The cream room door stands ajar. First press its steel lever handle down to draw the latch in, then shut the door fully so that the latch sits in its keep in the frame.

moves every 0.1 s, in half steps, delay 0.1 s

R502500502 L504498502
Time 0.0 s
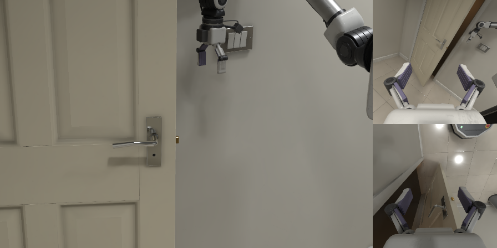C520 R522622710500600500552500414096e579543759 L616620521416507554548463580096e731586516

R502500496498504500500
R500502484492510500495
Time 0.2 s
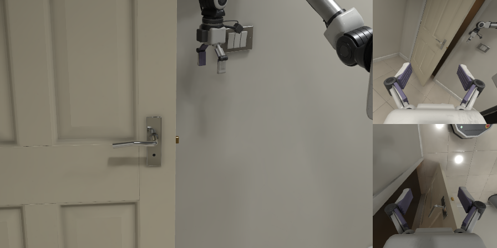C520 R522622710500600500551500414096e579543759 L616620521416507554548463580096e731586516

R495506468486518500500
R493510454482526502495
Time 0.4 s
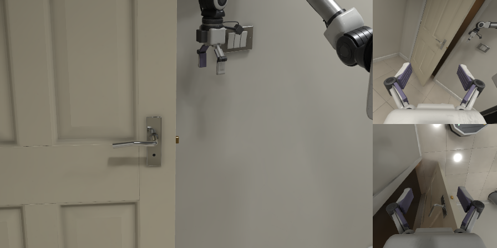C520 R522623708500600496547497412091e579542758 L616620521416507554548463580096e731586516

R491510446478530503500
R489510442476530503500
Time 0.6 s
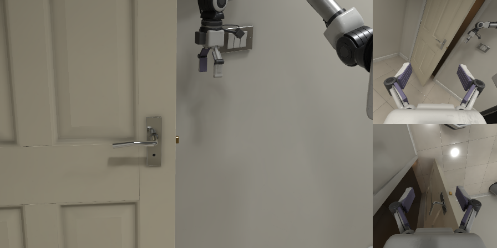C520 R521624702499599490538491408089e578541756 L616620521416507554548463580096e731586516

R486508442476530505500
R486508440476532505495
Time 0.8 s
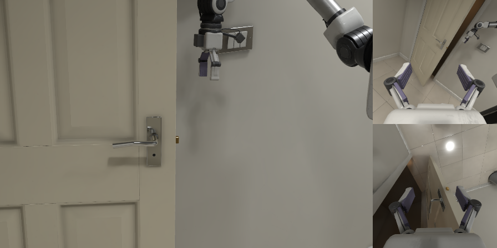C520 R519625696496598482527484405089e577540753 L616620521416507554548463580096e731586516

R486506440476532505500
R486506440476532507500
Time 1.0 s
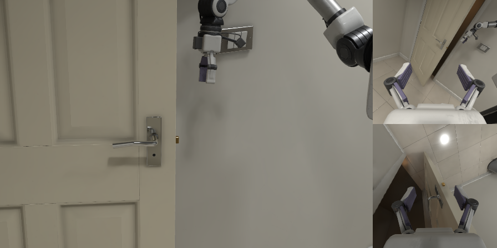C520 R517626689492597475516477404084e576539750 L616620521416507554548463580096e731586516

R484504440476532507500
R485504442476530505496
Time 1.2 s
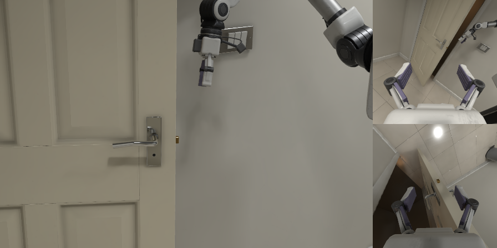C520 R516627682487594469506469405084e575538746 L616620521416507554548463580096e731586516

R486504442476532505500
R487504444478532505500
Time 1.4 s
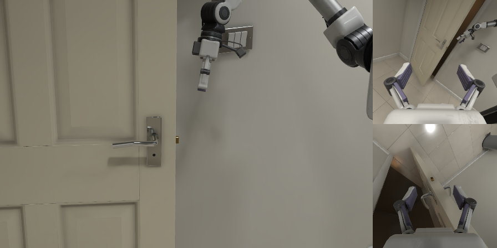C520 R514628676482591463496462408080e574536742 L616620521416507554548463580096e731586516

R487504446478532503497
R487504450478532503495
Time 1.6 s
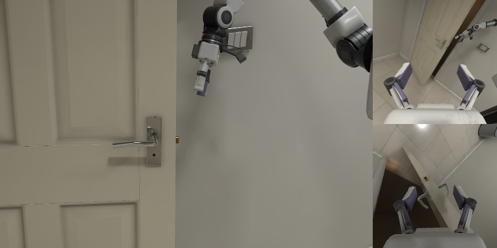C520 R512628670476588460485455412078e573534737 L616620521416507554548463580096e731586516

R485506452478534503500
R485506456478532505500
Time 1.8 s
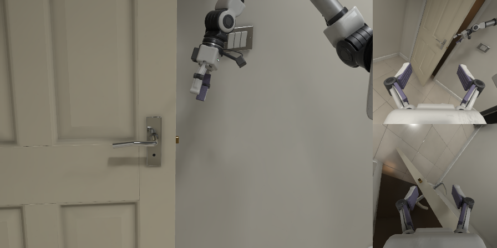C520 R510629664470585456475449418075e572533731 L616620521416507554548463580096e731586516

R487506460480532503500
R487506464480534503495
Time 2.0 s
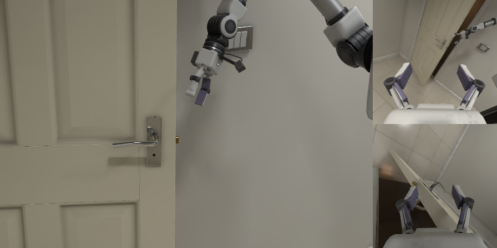C520 R509630659464581454466443425075e571532725 L616620521416507554548463580096e731586516

R485508466480534503500
R485508472482534502500
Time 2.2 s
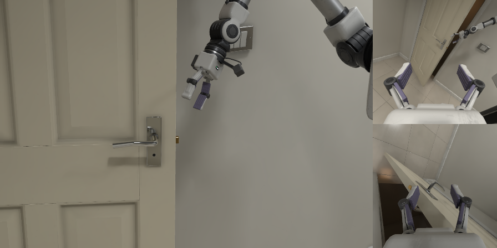C520 R507631655458578454457438434070e571531719 L616620521416507554548463580096e731586516

R485510476482534502500
R483510478484536504495
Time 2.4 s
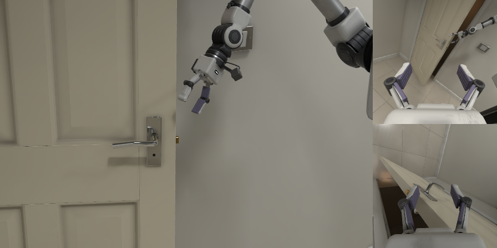C520 R505632651451575455450434444070e570531712 L616621521416507554548463580096e731586516

R481510480484536504500
R482510482484534504500
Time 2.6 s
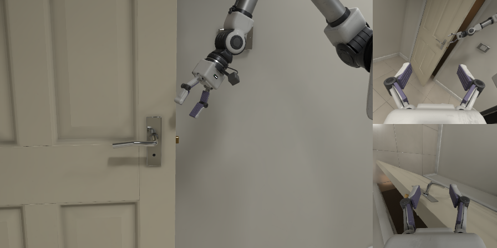C520 R503633649444572458444430455065e570531705 L616620521416507554548463580096e731586516

R480510487486534504500
R478512489486536506496
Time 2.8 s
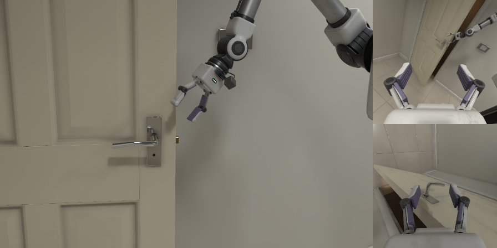C520 R501634646438569462440427466065e570532698 L616621521416507554548463580096e731586516

R480512491486534506500
R480510491486534506500
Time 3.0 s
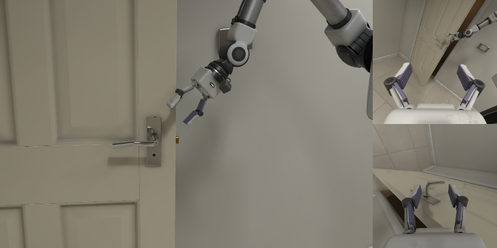C520 R498636645432566467438425478061e570534691 L616620521416507554548463580096e731586516

R480510493486536506497
R480512495486536508495
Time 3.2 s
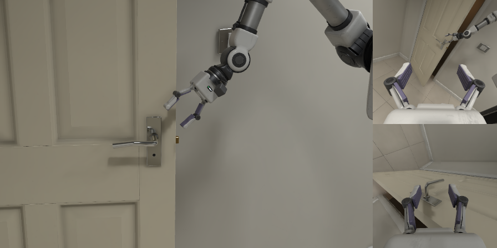C520 R496637644427563473437423490058e570535685 L616621521416507554548463580096e731586516

R480510495486534508500
R480510497486534508500
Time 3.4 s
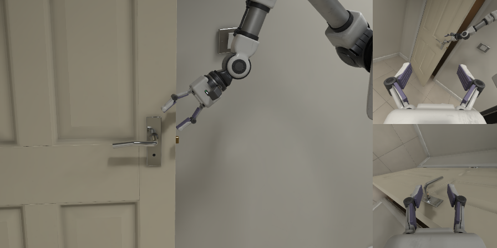C520 R494638643422559479439421502056e570538678 L616621521416507554548463580096e731586516

R482512496486534508500
R484510496486534510500
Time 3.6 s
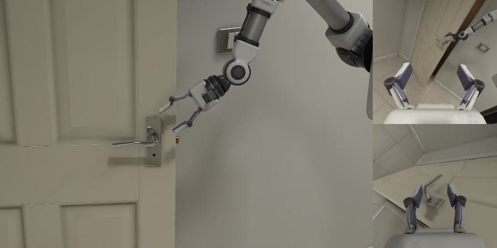C520 R491639642418556487442419514056e570540672 L616621521416507554548463580096e731586516

R484510496486534508500
R484512496484534508500
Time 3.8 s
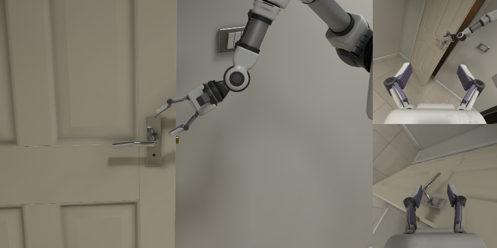C520 R489641641415553494448419525056e571544667 L616621521416507554548463580096e731586516

R486512494484534508500
R486514494484534508500 L504496506
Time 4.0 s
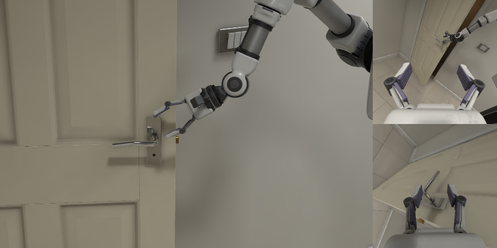C520 R488642641414550502454419536056e571547662 L616621521416507554548463580096e731586516

R486514496482532508500
R486516496482532508500
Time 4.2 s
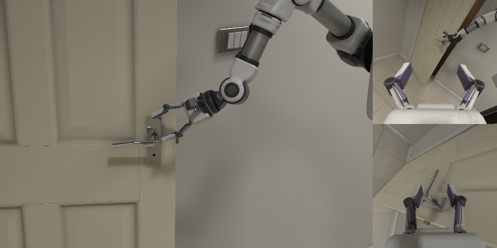C520 R486644640413548510461420546056e571551658 L616620521416507554548463580096e731586516

R486516496482532506500
R488518498482534504500
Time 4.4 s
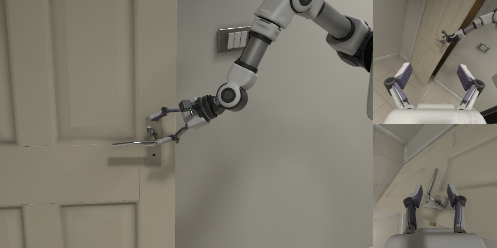C520 R484646639413547517469423556056e571555655 L616620521416507554548463580096e731586516

R486518500482532504500
R486518502484530504500
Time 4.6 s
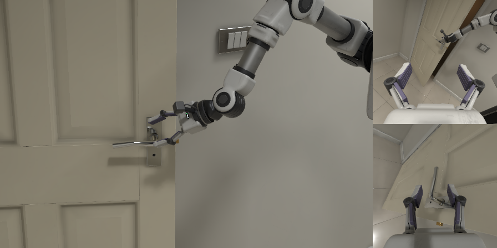C520 R483648638415547525478426564056e570559652 L616620521416507554548463580096e731587516

R486514504486526502500
R490510504490520500500
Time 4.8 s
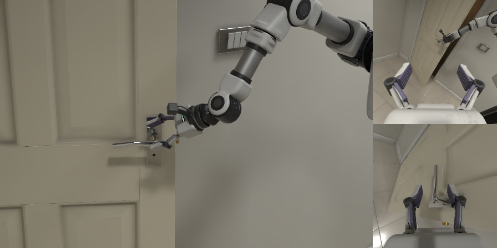C520 R481650638418547531486430570056e568563651 L616620521416507554548463580096e731587516

R494506506494512500500
hold
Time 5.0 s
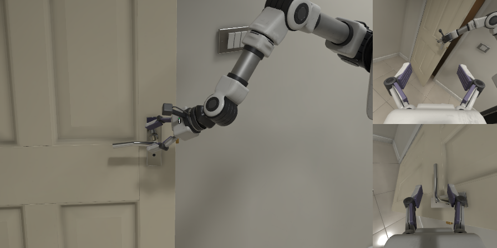C520 R480651638420548535491432573056e567566650 L616620521416507554548463580096e731587516

hold
hold
hold
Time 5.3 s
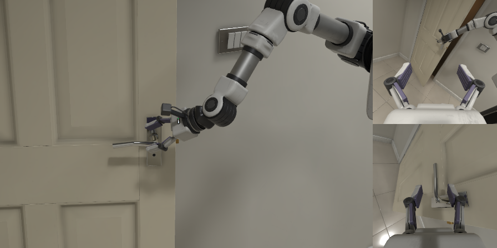C520 R480651639420549536492433573056e567566650 L616620521416507554548463579096e731587516

hold
R502498506
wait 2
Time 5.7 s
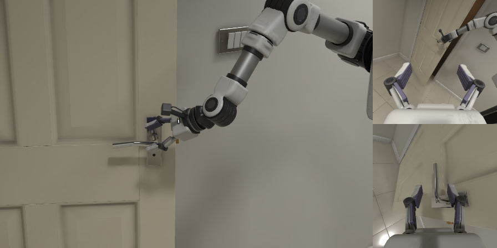C520 R480651639420548536492433573056e567566650 L616620521416507554548463579096e731587516

hold
R486506510
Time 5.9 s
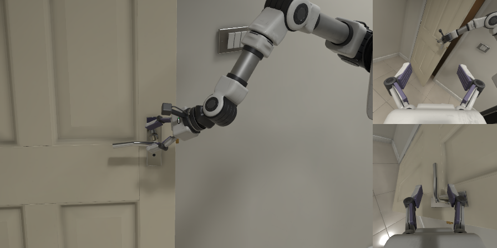C520 R480651639420548535492433573056e567566651 L616620521416507554548463579096e731587516

R468516519
R455526527
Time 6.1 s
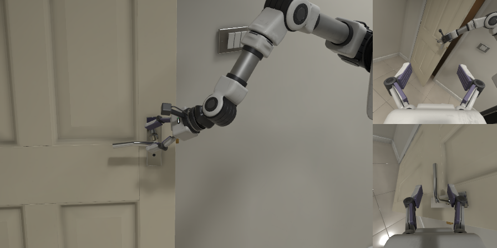C520 R479651640420548536492433573056e566567651 L616620521416507554548463579096e731587516

R451530529500500500492
R457526525
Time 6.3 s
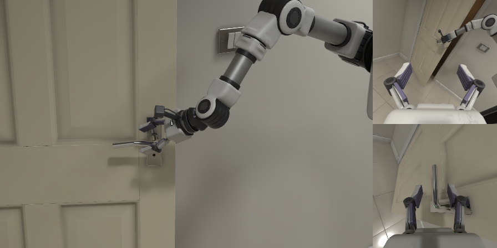C520 R474654642420549536492433573056e562570654 L616620521416507554548463580096e731587516

R464520519500500500460
R478512513498500502460
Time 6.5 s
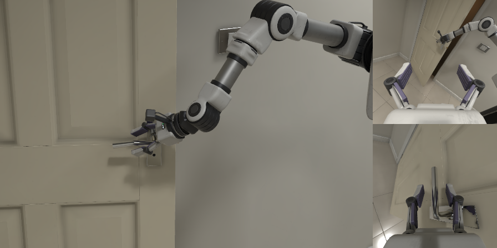C520 R469657645421549536492432573048e559574656 L616620521416507554548463580096e731587516

R490506508498500502463
hold
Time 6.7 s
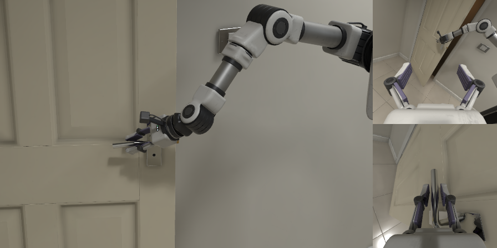C520 R466659646420549536492433574016e557577657 L616620521416507554548463580096e731587516

R496502504
R496502504500500500500
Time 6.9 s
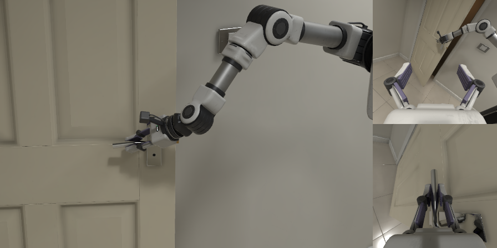C520 R466659646420549536492433574016e557577658 L617620521416507554548463580096e731587516

hold
R496502504500500498500
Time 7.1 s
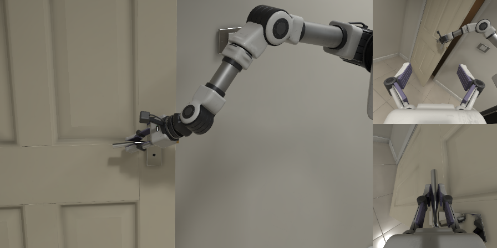C520 R466659646420549536492433574016e557577658 L617620521416507554548463579096e731586516

R498510504502500488500
R498518506503500474500
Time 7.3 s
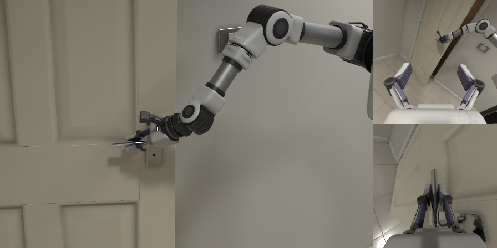C520 R466659646420549536492433574016e557577658 L617620521416507554548463579096e731586516

R500526506503500468500
R504528506503500466500
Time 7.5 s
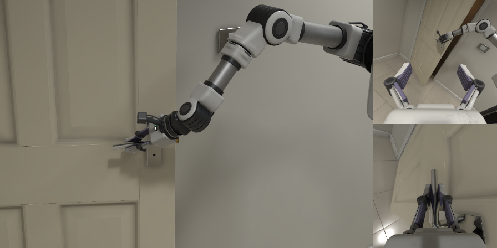C520 R466660646425555536486433573016e556577658 L617620521416507554548463579096e731586516

R506528506503500466500
R508528506503500466500
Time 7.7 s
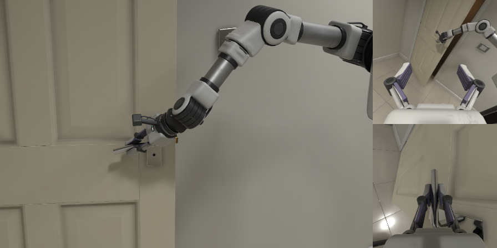C520 R466662646432563537478434572016e555578659 L616620521416507554548463579096e731586516

R510528506503500466500
R512530508503500466500
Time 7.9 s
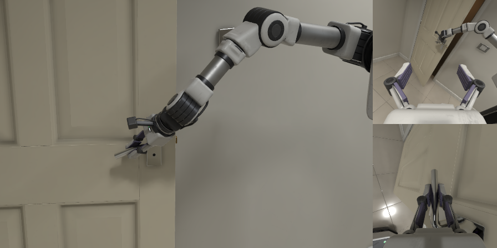C520 R467664646440571538470436571016e554580660 L616620521416507554548463579096e731587516

R516530508503502466500
R518528508505502466500
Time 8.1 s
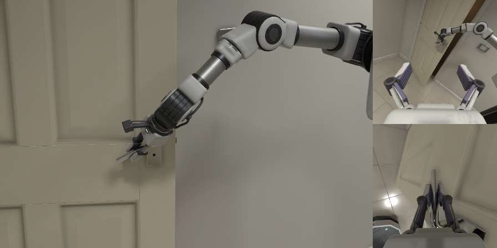C520 R468666646449577538462440570016e553582661 L616620521416507554548463579096e731587516

R520528507505502466500
R522526507503500468500
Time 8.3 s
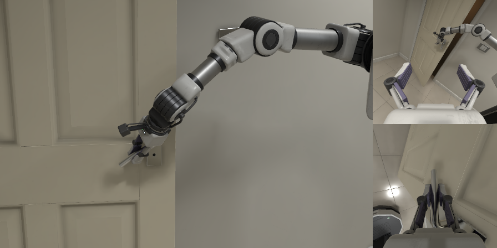C520 R469668646459582540455444569016e552587661 L616621521416507554548463579096e731587516

R520522507501500478500
hold
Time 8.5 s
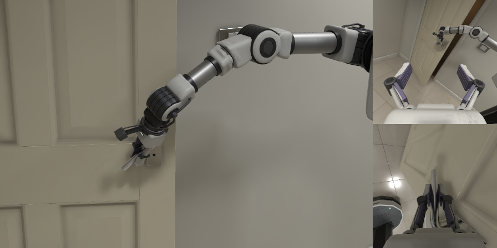C520 R470669646468586540449449569016e551592662 L616621521416507554548463579096e731587516

hold
hold
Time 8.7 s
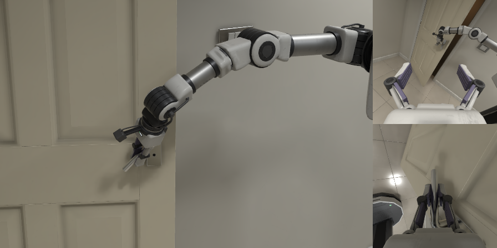C520 R470669646469586541448449569016e550593662 L616620521416507554548463579096e731587516

R515516522502500494500
R513516540502496494500
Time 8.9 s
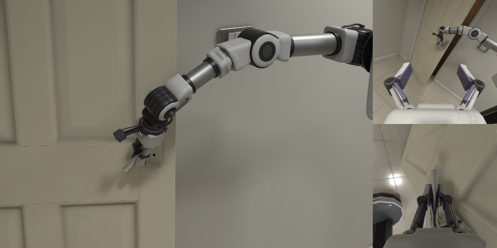C520 R470669646469586541448449569015e550594662 L616620521416507554548463579096e731587516

R510516566502492494500
R508516586500490494500
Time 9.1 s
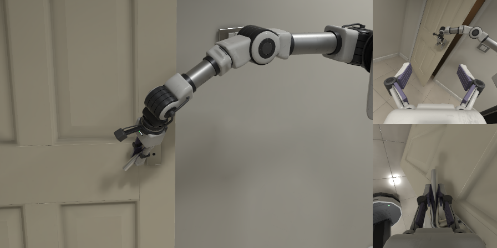C520 R470669649468586540447449567015e550590663 L616621520416507554548463579096e731587516

R505516602500488494500
R499516612502486494500
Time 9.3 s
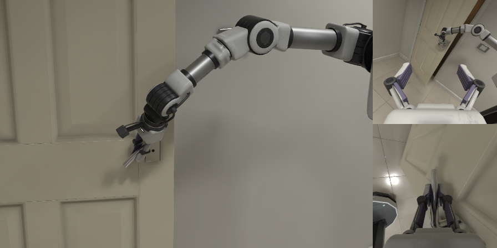C520 R469669656466586538444449565015e549584668 L617621521416507554548463579096e731587516

R495516614502484494500
R493516612502484494500
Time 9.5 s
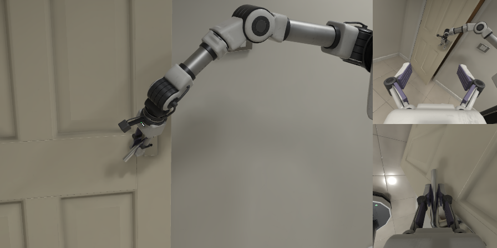C520 R468669667464586536440449562015e547578675 L616620521416507554548463579096e731586516

R489516610502484494500
R485516610504486494500
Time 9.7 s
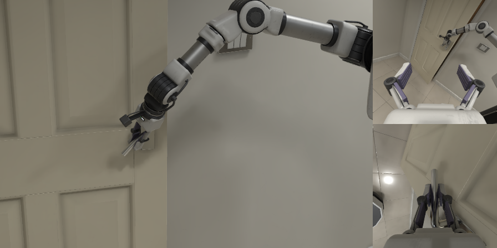C520 R466669678462586534436449557015e545575684 L617620521416507554548463579096e731586516

R481516611504484494500
R479516609502484494500
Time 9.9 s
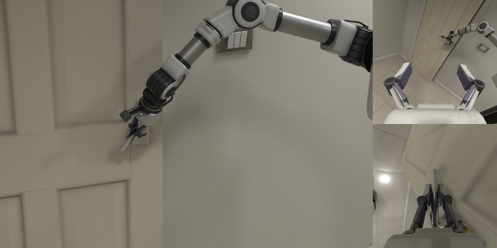C520 R463669689460586532432449553015e543574692 L617621521416507554548463579096e731587516

R479516599502486496500
R480516587502488496500
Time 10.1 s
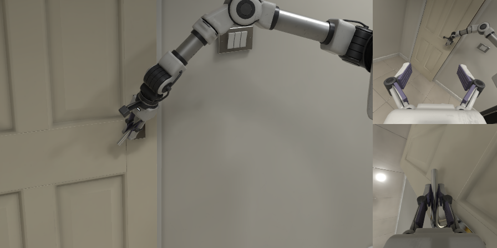C520 R460669699458586529429449548015e542574701 L617620521416507554548463579096e731586516

R486516570502490496500
R491516554502494496500
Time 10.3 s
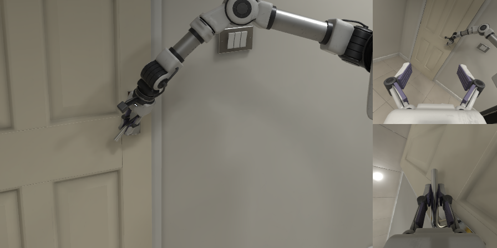C520 R456669708457586527426449545015e541576708 L616620521416507554548463579096e731586516

R497516542502496496500
R499516534502496496500
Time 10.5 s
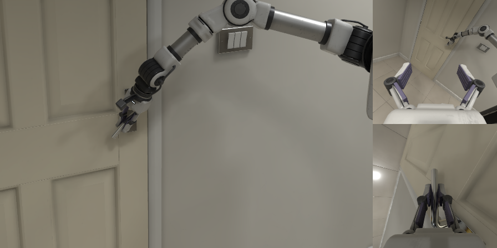C520 R454669713456586526425449542015e541577712 L616620521416507554548463579096e731586516

R501516528
R503516524502498496500
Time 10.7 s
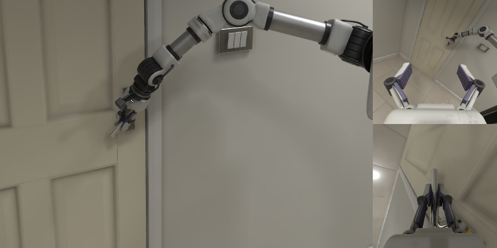C520 R453669716456586525424449541015e541578713 L616621521416507554548463579096e731587516

R505516522
R505516522
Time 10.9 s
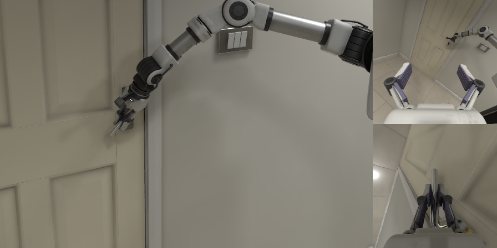C520 R452669717455586525424449540015e541578714 L617620521416507554548463579096e731586516

hold
R504516520 L502494510
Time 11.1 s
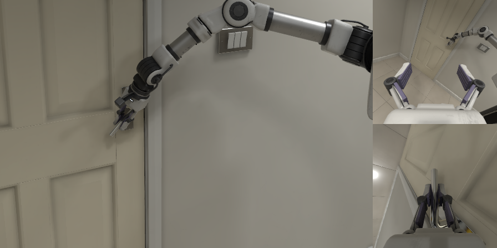C520 R452669717455586525424449540015e541579714 L617621520416507554548463579096e731586516

R505516522 L500494510
hold
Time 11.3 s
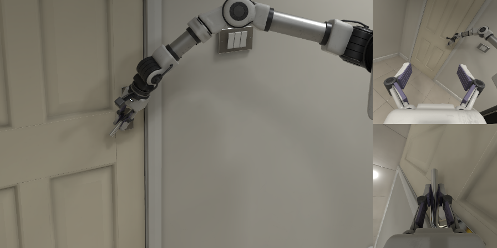C520 R452669717455586525424449540015e541579715 L617621520416507554548463579096e731586516

hold
R500508516494500508500 L502496510
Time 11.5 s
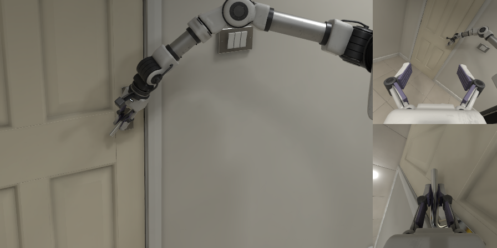C520 R452669717455586525424449540015e541579715 L617621520416507554548463579096e731585516

R494500510487502522500
R490494508483502528500
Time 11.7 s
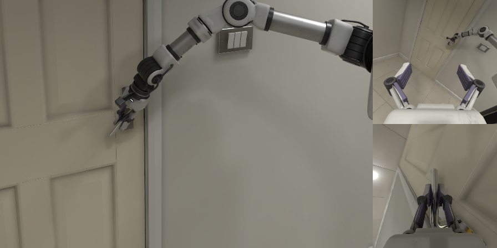C520 R452669717453585523425448540015e541578716 L616621520416507554548463579096e730585516

R490494506483502528500
R492494508485502524500
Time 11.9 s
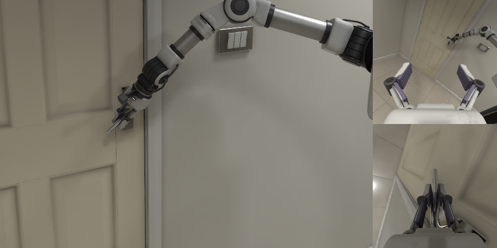C520 R451667716443581517431442544015e542576719 L617620521416507554548463579096e731586516

R492494508485502522500
R492494508485502520500
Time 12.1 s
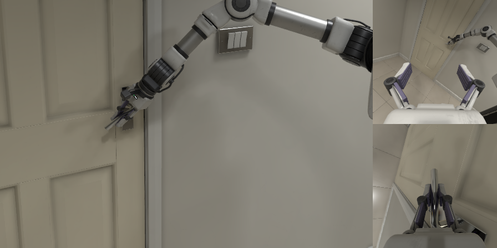C520 R450666716435575513437438548015e543574722 L617620521416507554548463579096e731586516

R492492508485502522500
R494492508485502522500
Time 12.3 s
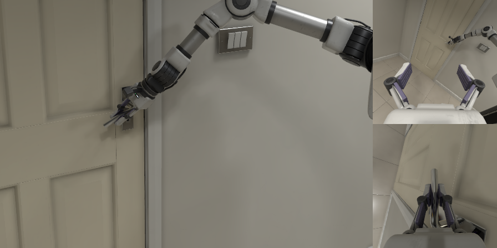C520 R449664716429570509443436551015e544574725 L617620521416507554548463579096e731586516

R494490506485502522500
R496492504487502520500
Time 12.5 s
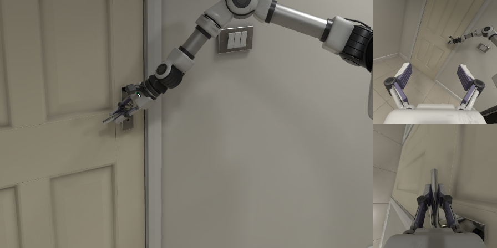C520 R449663715423564506449434555015e544573727 L617620521416507554548463579096e731586516

R498492502488502516500
R500494498492502512500
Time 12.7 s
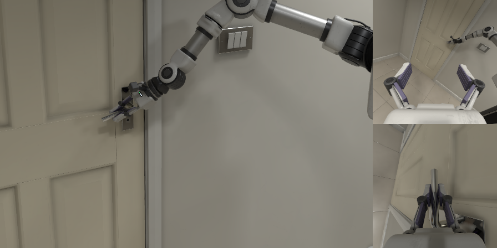C520 R448661715419558503454433559015e545573729 L617620521416507554548463579096e731586516

R502496494494502508500 L502498504
R502498492496502506500
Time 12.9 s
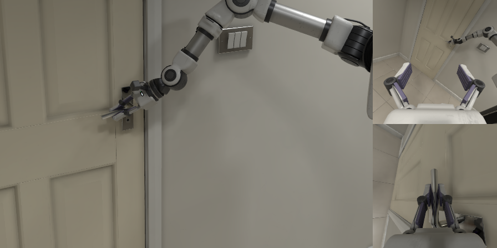C520 R448660715416554501458433561015e545573730 L616620521416507554548463579096e731586516

R502500490496502504500
hold
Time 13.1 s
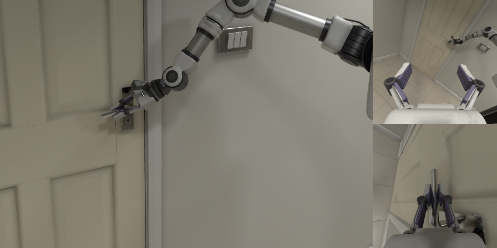C520 R448660715415552501460433562015e545573730 L616620521416507554548463580096e731587516

R502502490500500500500
L504500498
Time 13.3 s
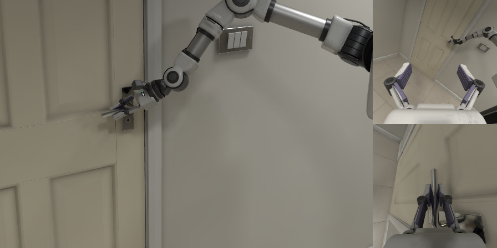C520 R448660715414551501461433563015e545573730 L616620522416507554548463580096e731587516

hold
hold
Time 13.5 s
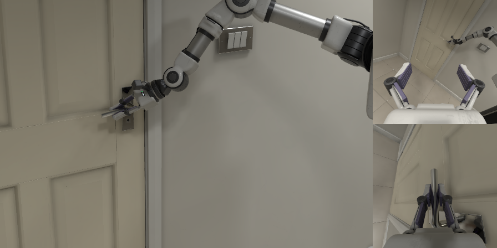C520 R448660715414551501461433563015e545573730 L616620522416507554548463580096e731587516

R498500498498498504500
R496498504496496506525
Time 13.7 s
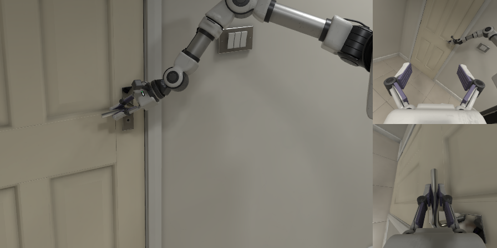C520 R448660715414551501461433563015e545573730 L617620522416507554548463580096e731587516

R496500506 L500500500
R496500504
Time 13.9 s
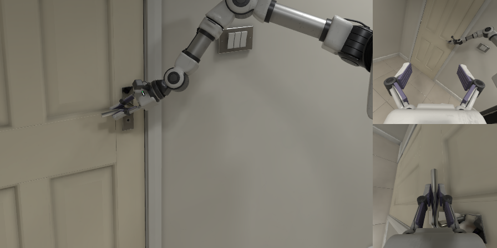C520 R448659715413549499461433563016e545574731 L617620521416507554548463580096e731587516

L502498504
R506494508500500500516 L506496506
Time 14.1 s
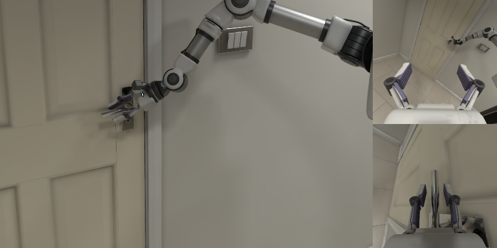C520 R447660714413549499461433563040e545574731 L616620521416507554548463580096e731586516

R520488504
R536480497500500502515 L506498504
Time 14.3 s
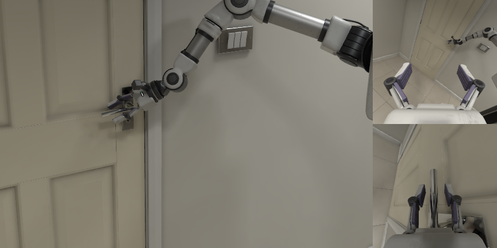C520 R448660715413549499461433563051e545574732 L616620521416507554548463579096e731586516

R558470487 L506498500
R573464476500500500512 L506498500
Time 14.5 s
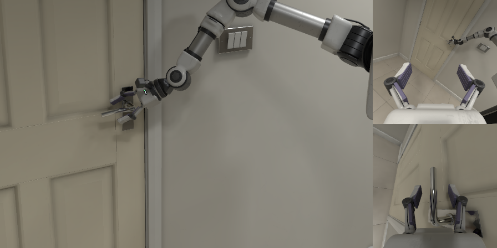C520 R451658715413549499462433563066e547572735 L616620521416507554548463579096e731586516

R583464466
R581468456500500500507
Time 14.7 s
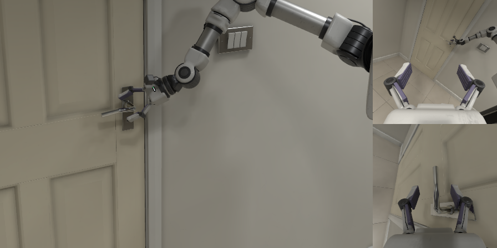C520 R459654713413549499462432563077e550567740 L616620521416507554548463579096e731586516

R565478458
R543488467
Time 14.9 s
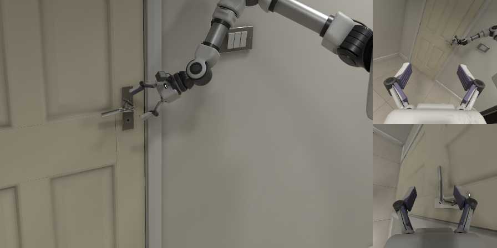C520 R467651708413549499462432563084e553563742 L616620521416507554548463579096e731586516

R522494483
R508498496
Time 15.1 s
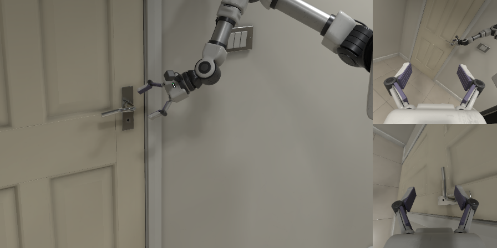C520 R472649704413549499462432563084e553561740 L616620521416507554548463579096e731586516

hold
hold
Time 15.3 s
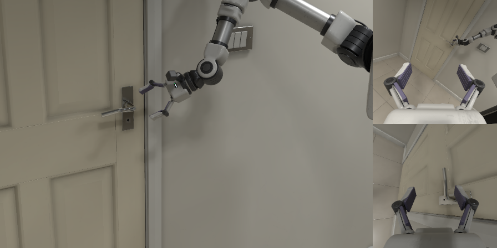C520 R473649704413549499462432563084e554560740 L616620521416507554548463579096e731586516

hold
hold
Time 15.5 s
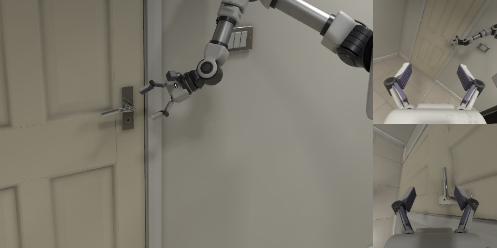C520 R473649704413549499462432563084e554560740 L616620521416507554548463580096e731586516

hold
R502498500
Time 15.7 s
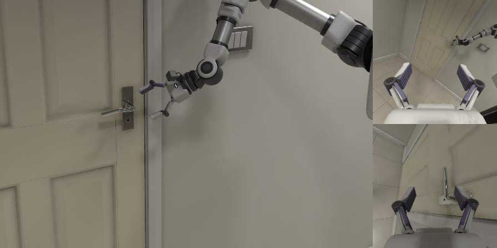C520 R473649704413549499462432563084e554560740 L616620521416507554548463580096e731586516

hold
hold
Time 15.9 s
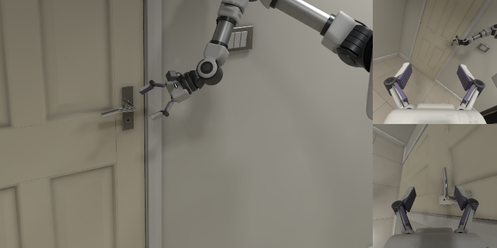C520 R473649704413549499462432563084e554560740 L616620521416507554548463580096e731586516

hold
hold
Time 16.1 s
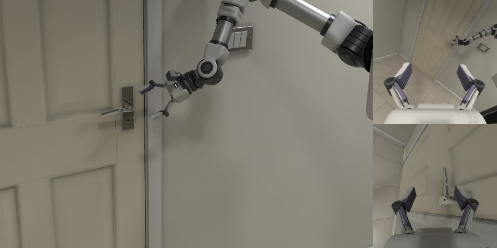C520 R473649703413549499462432563084e554560740 L616620521416507554548463580096e731586516

done
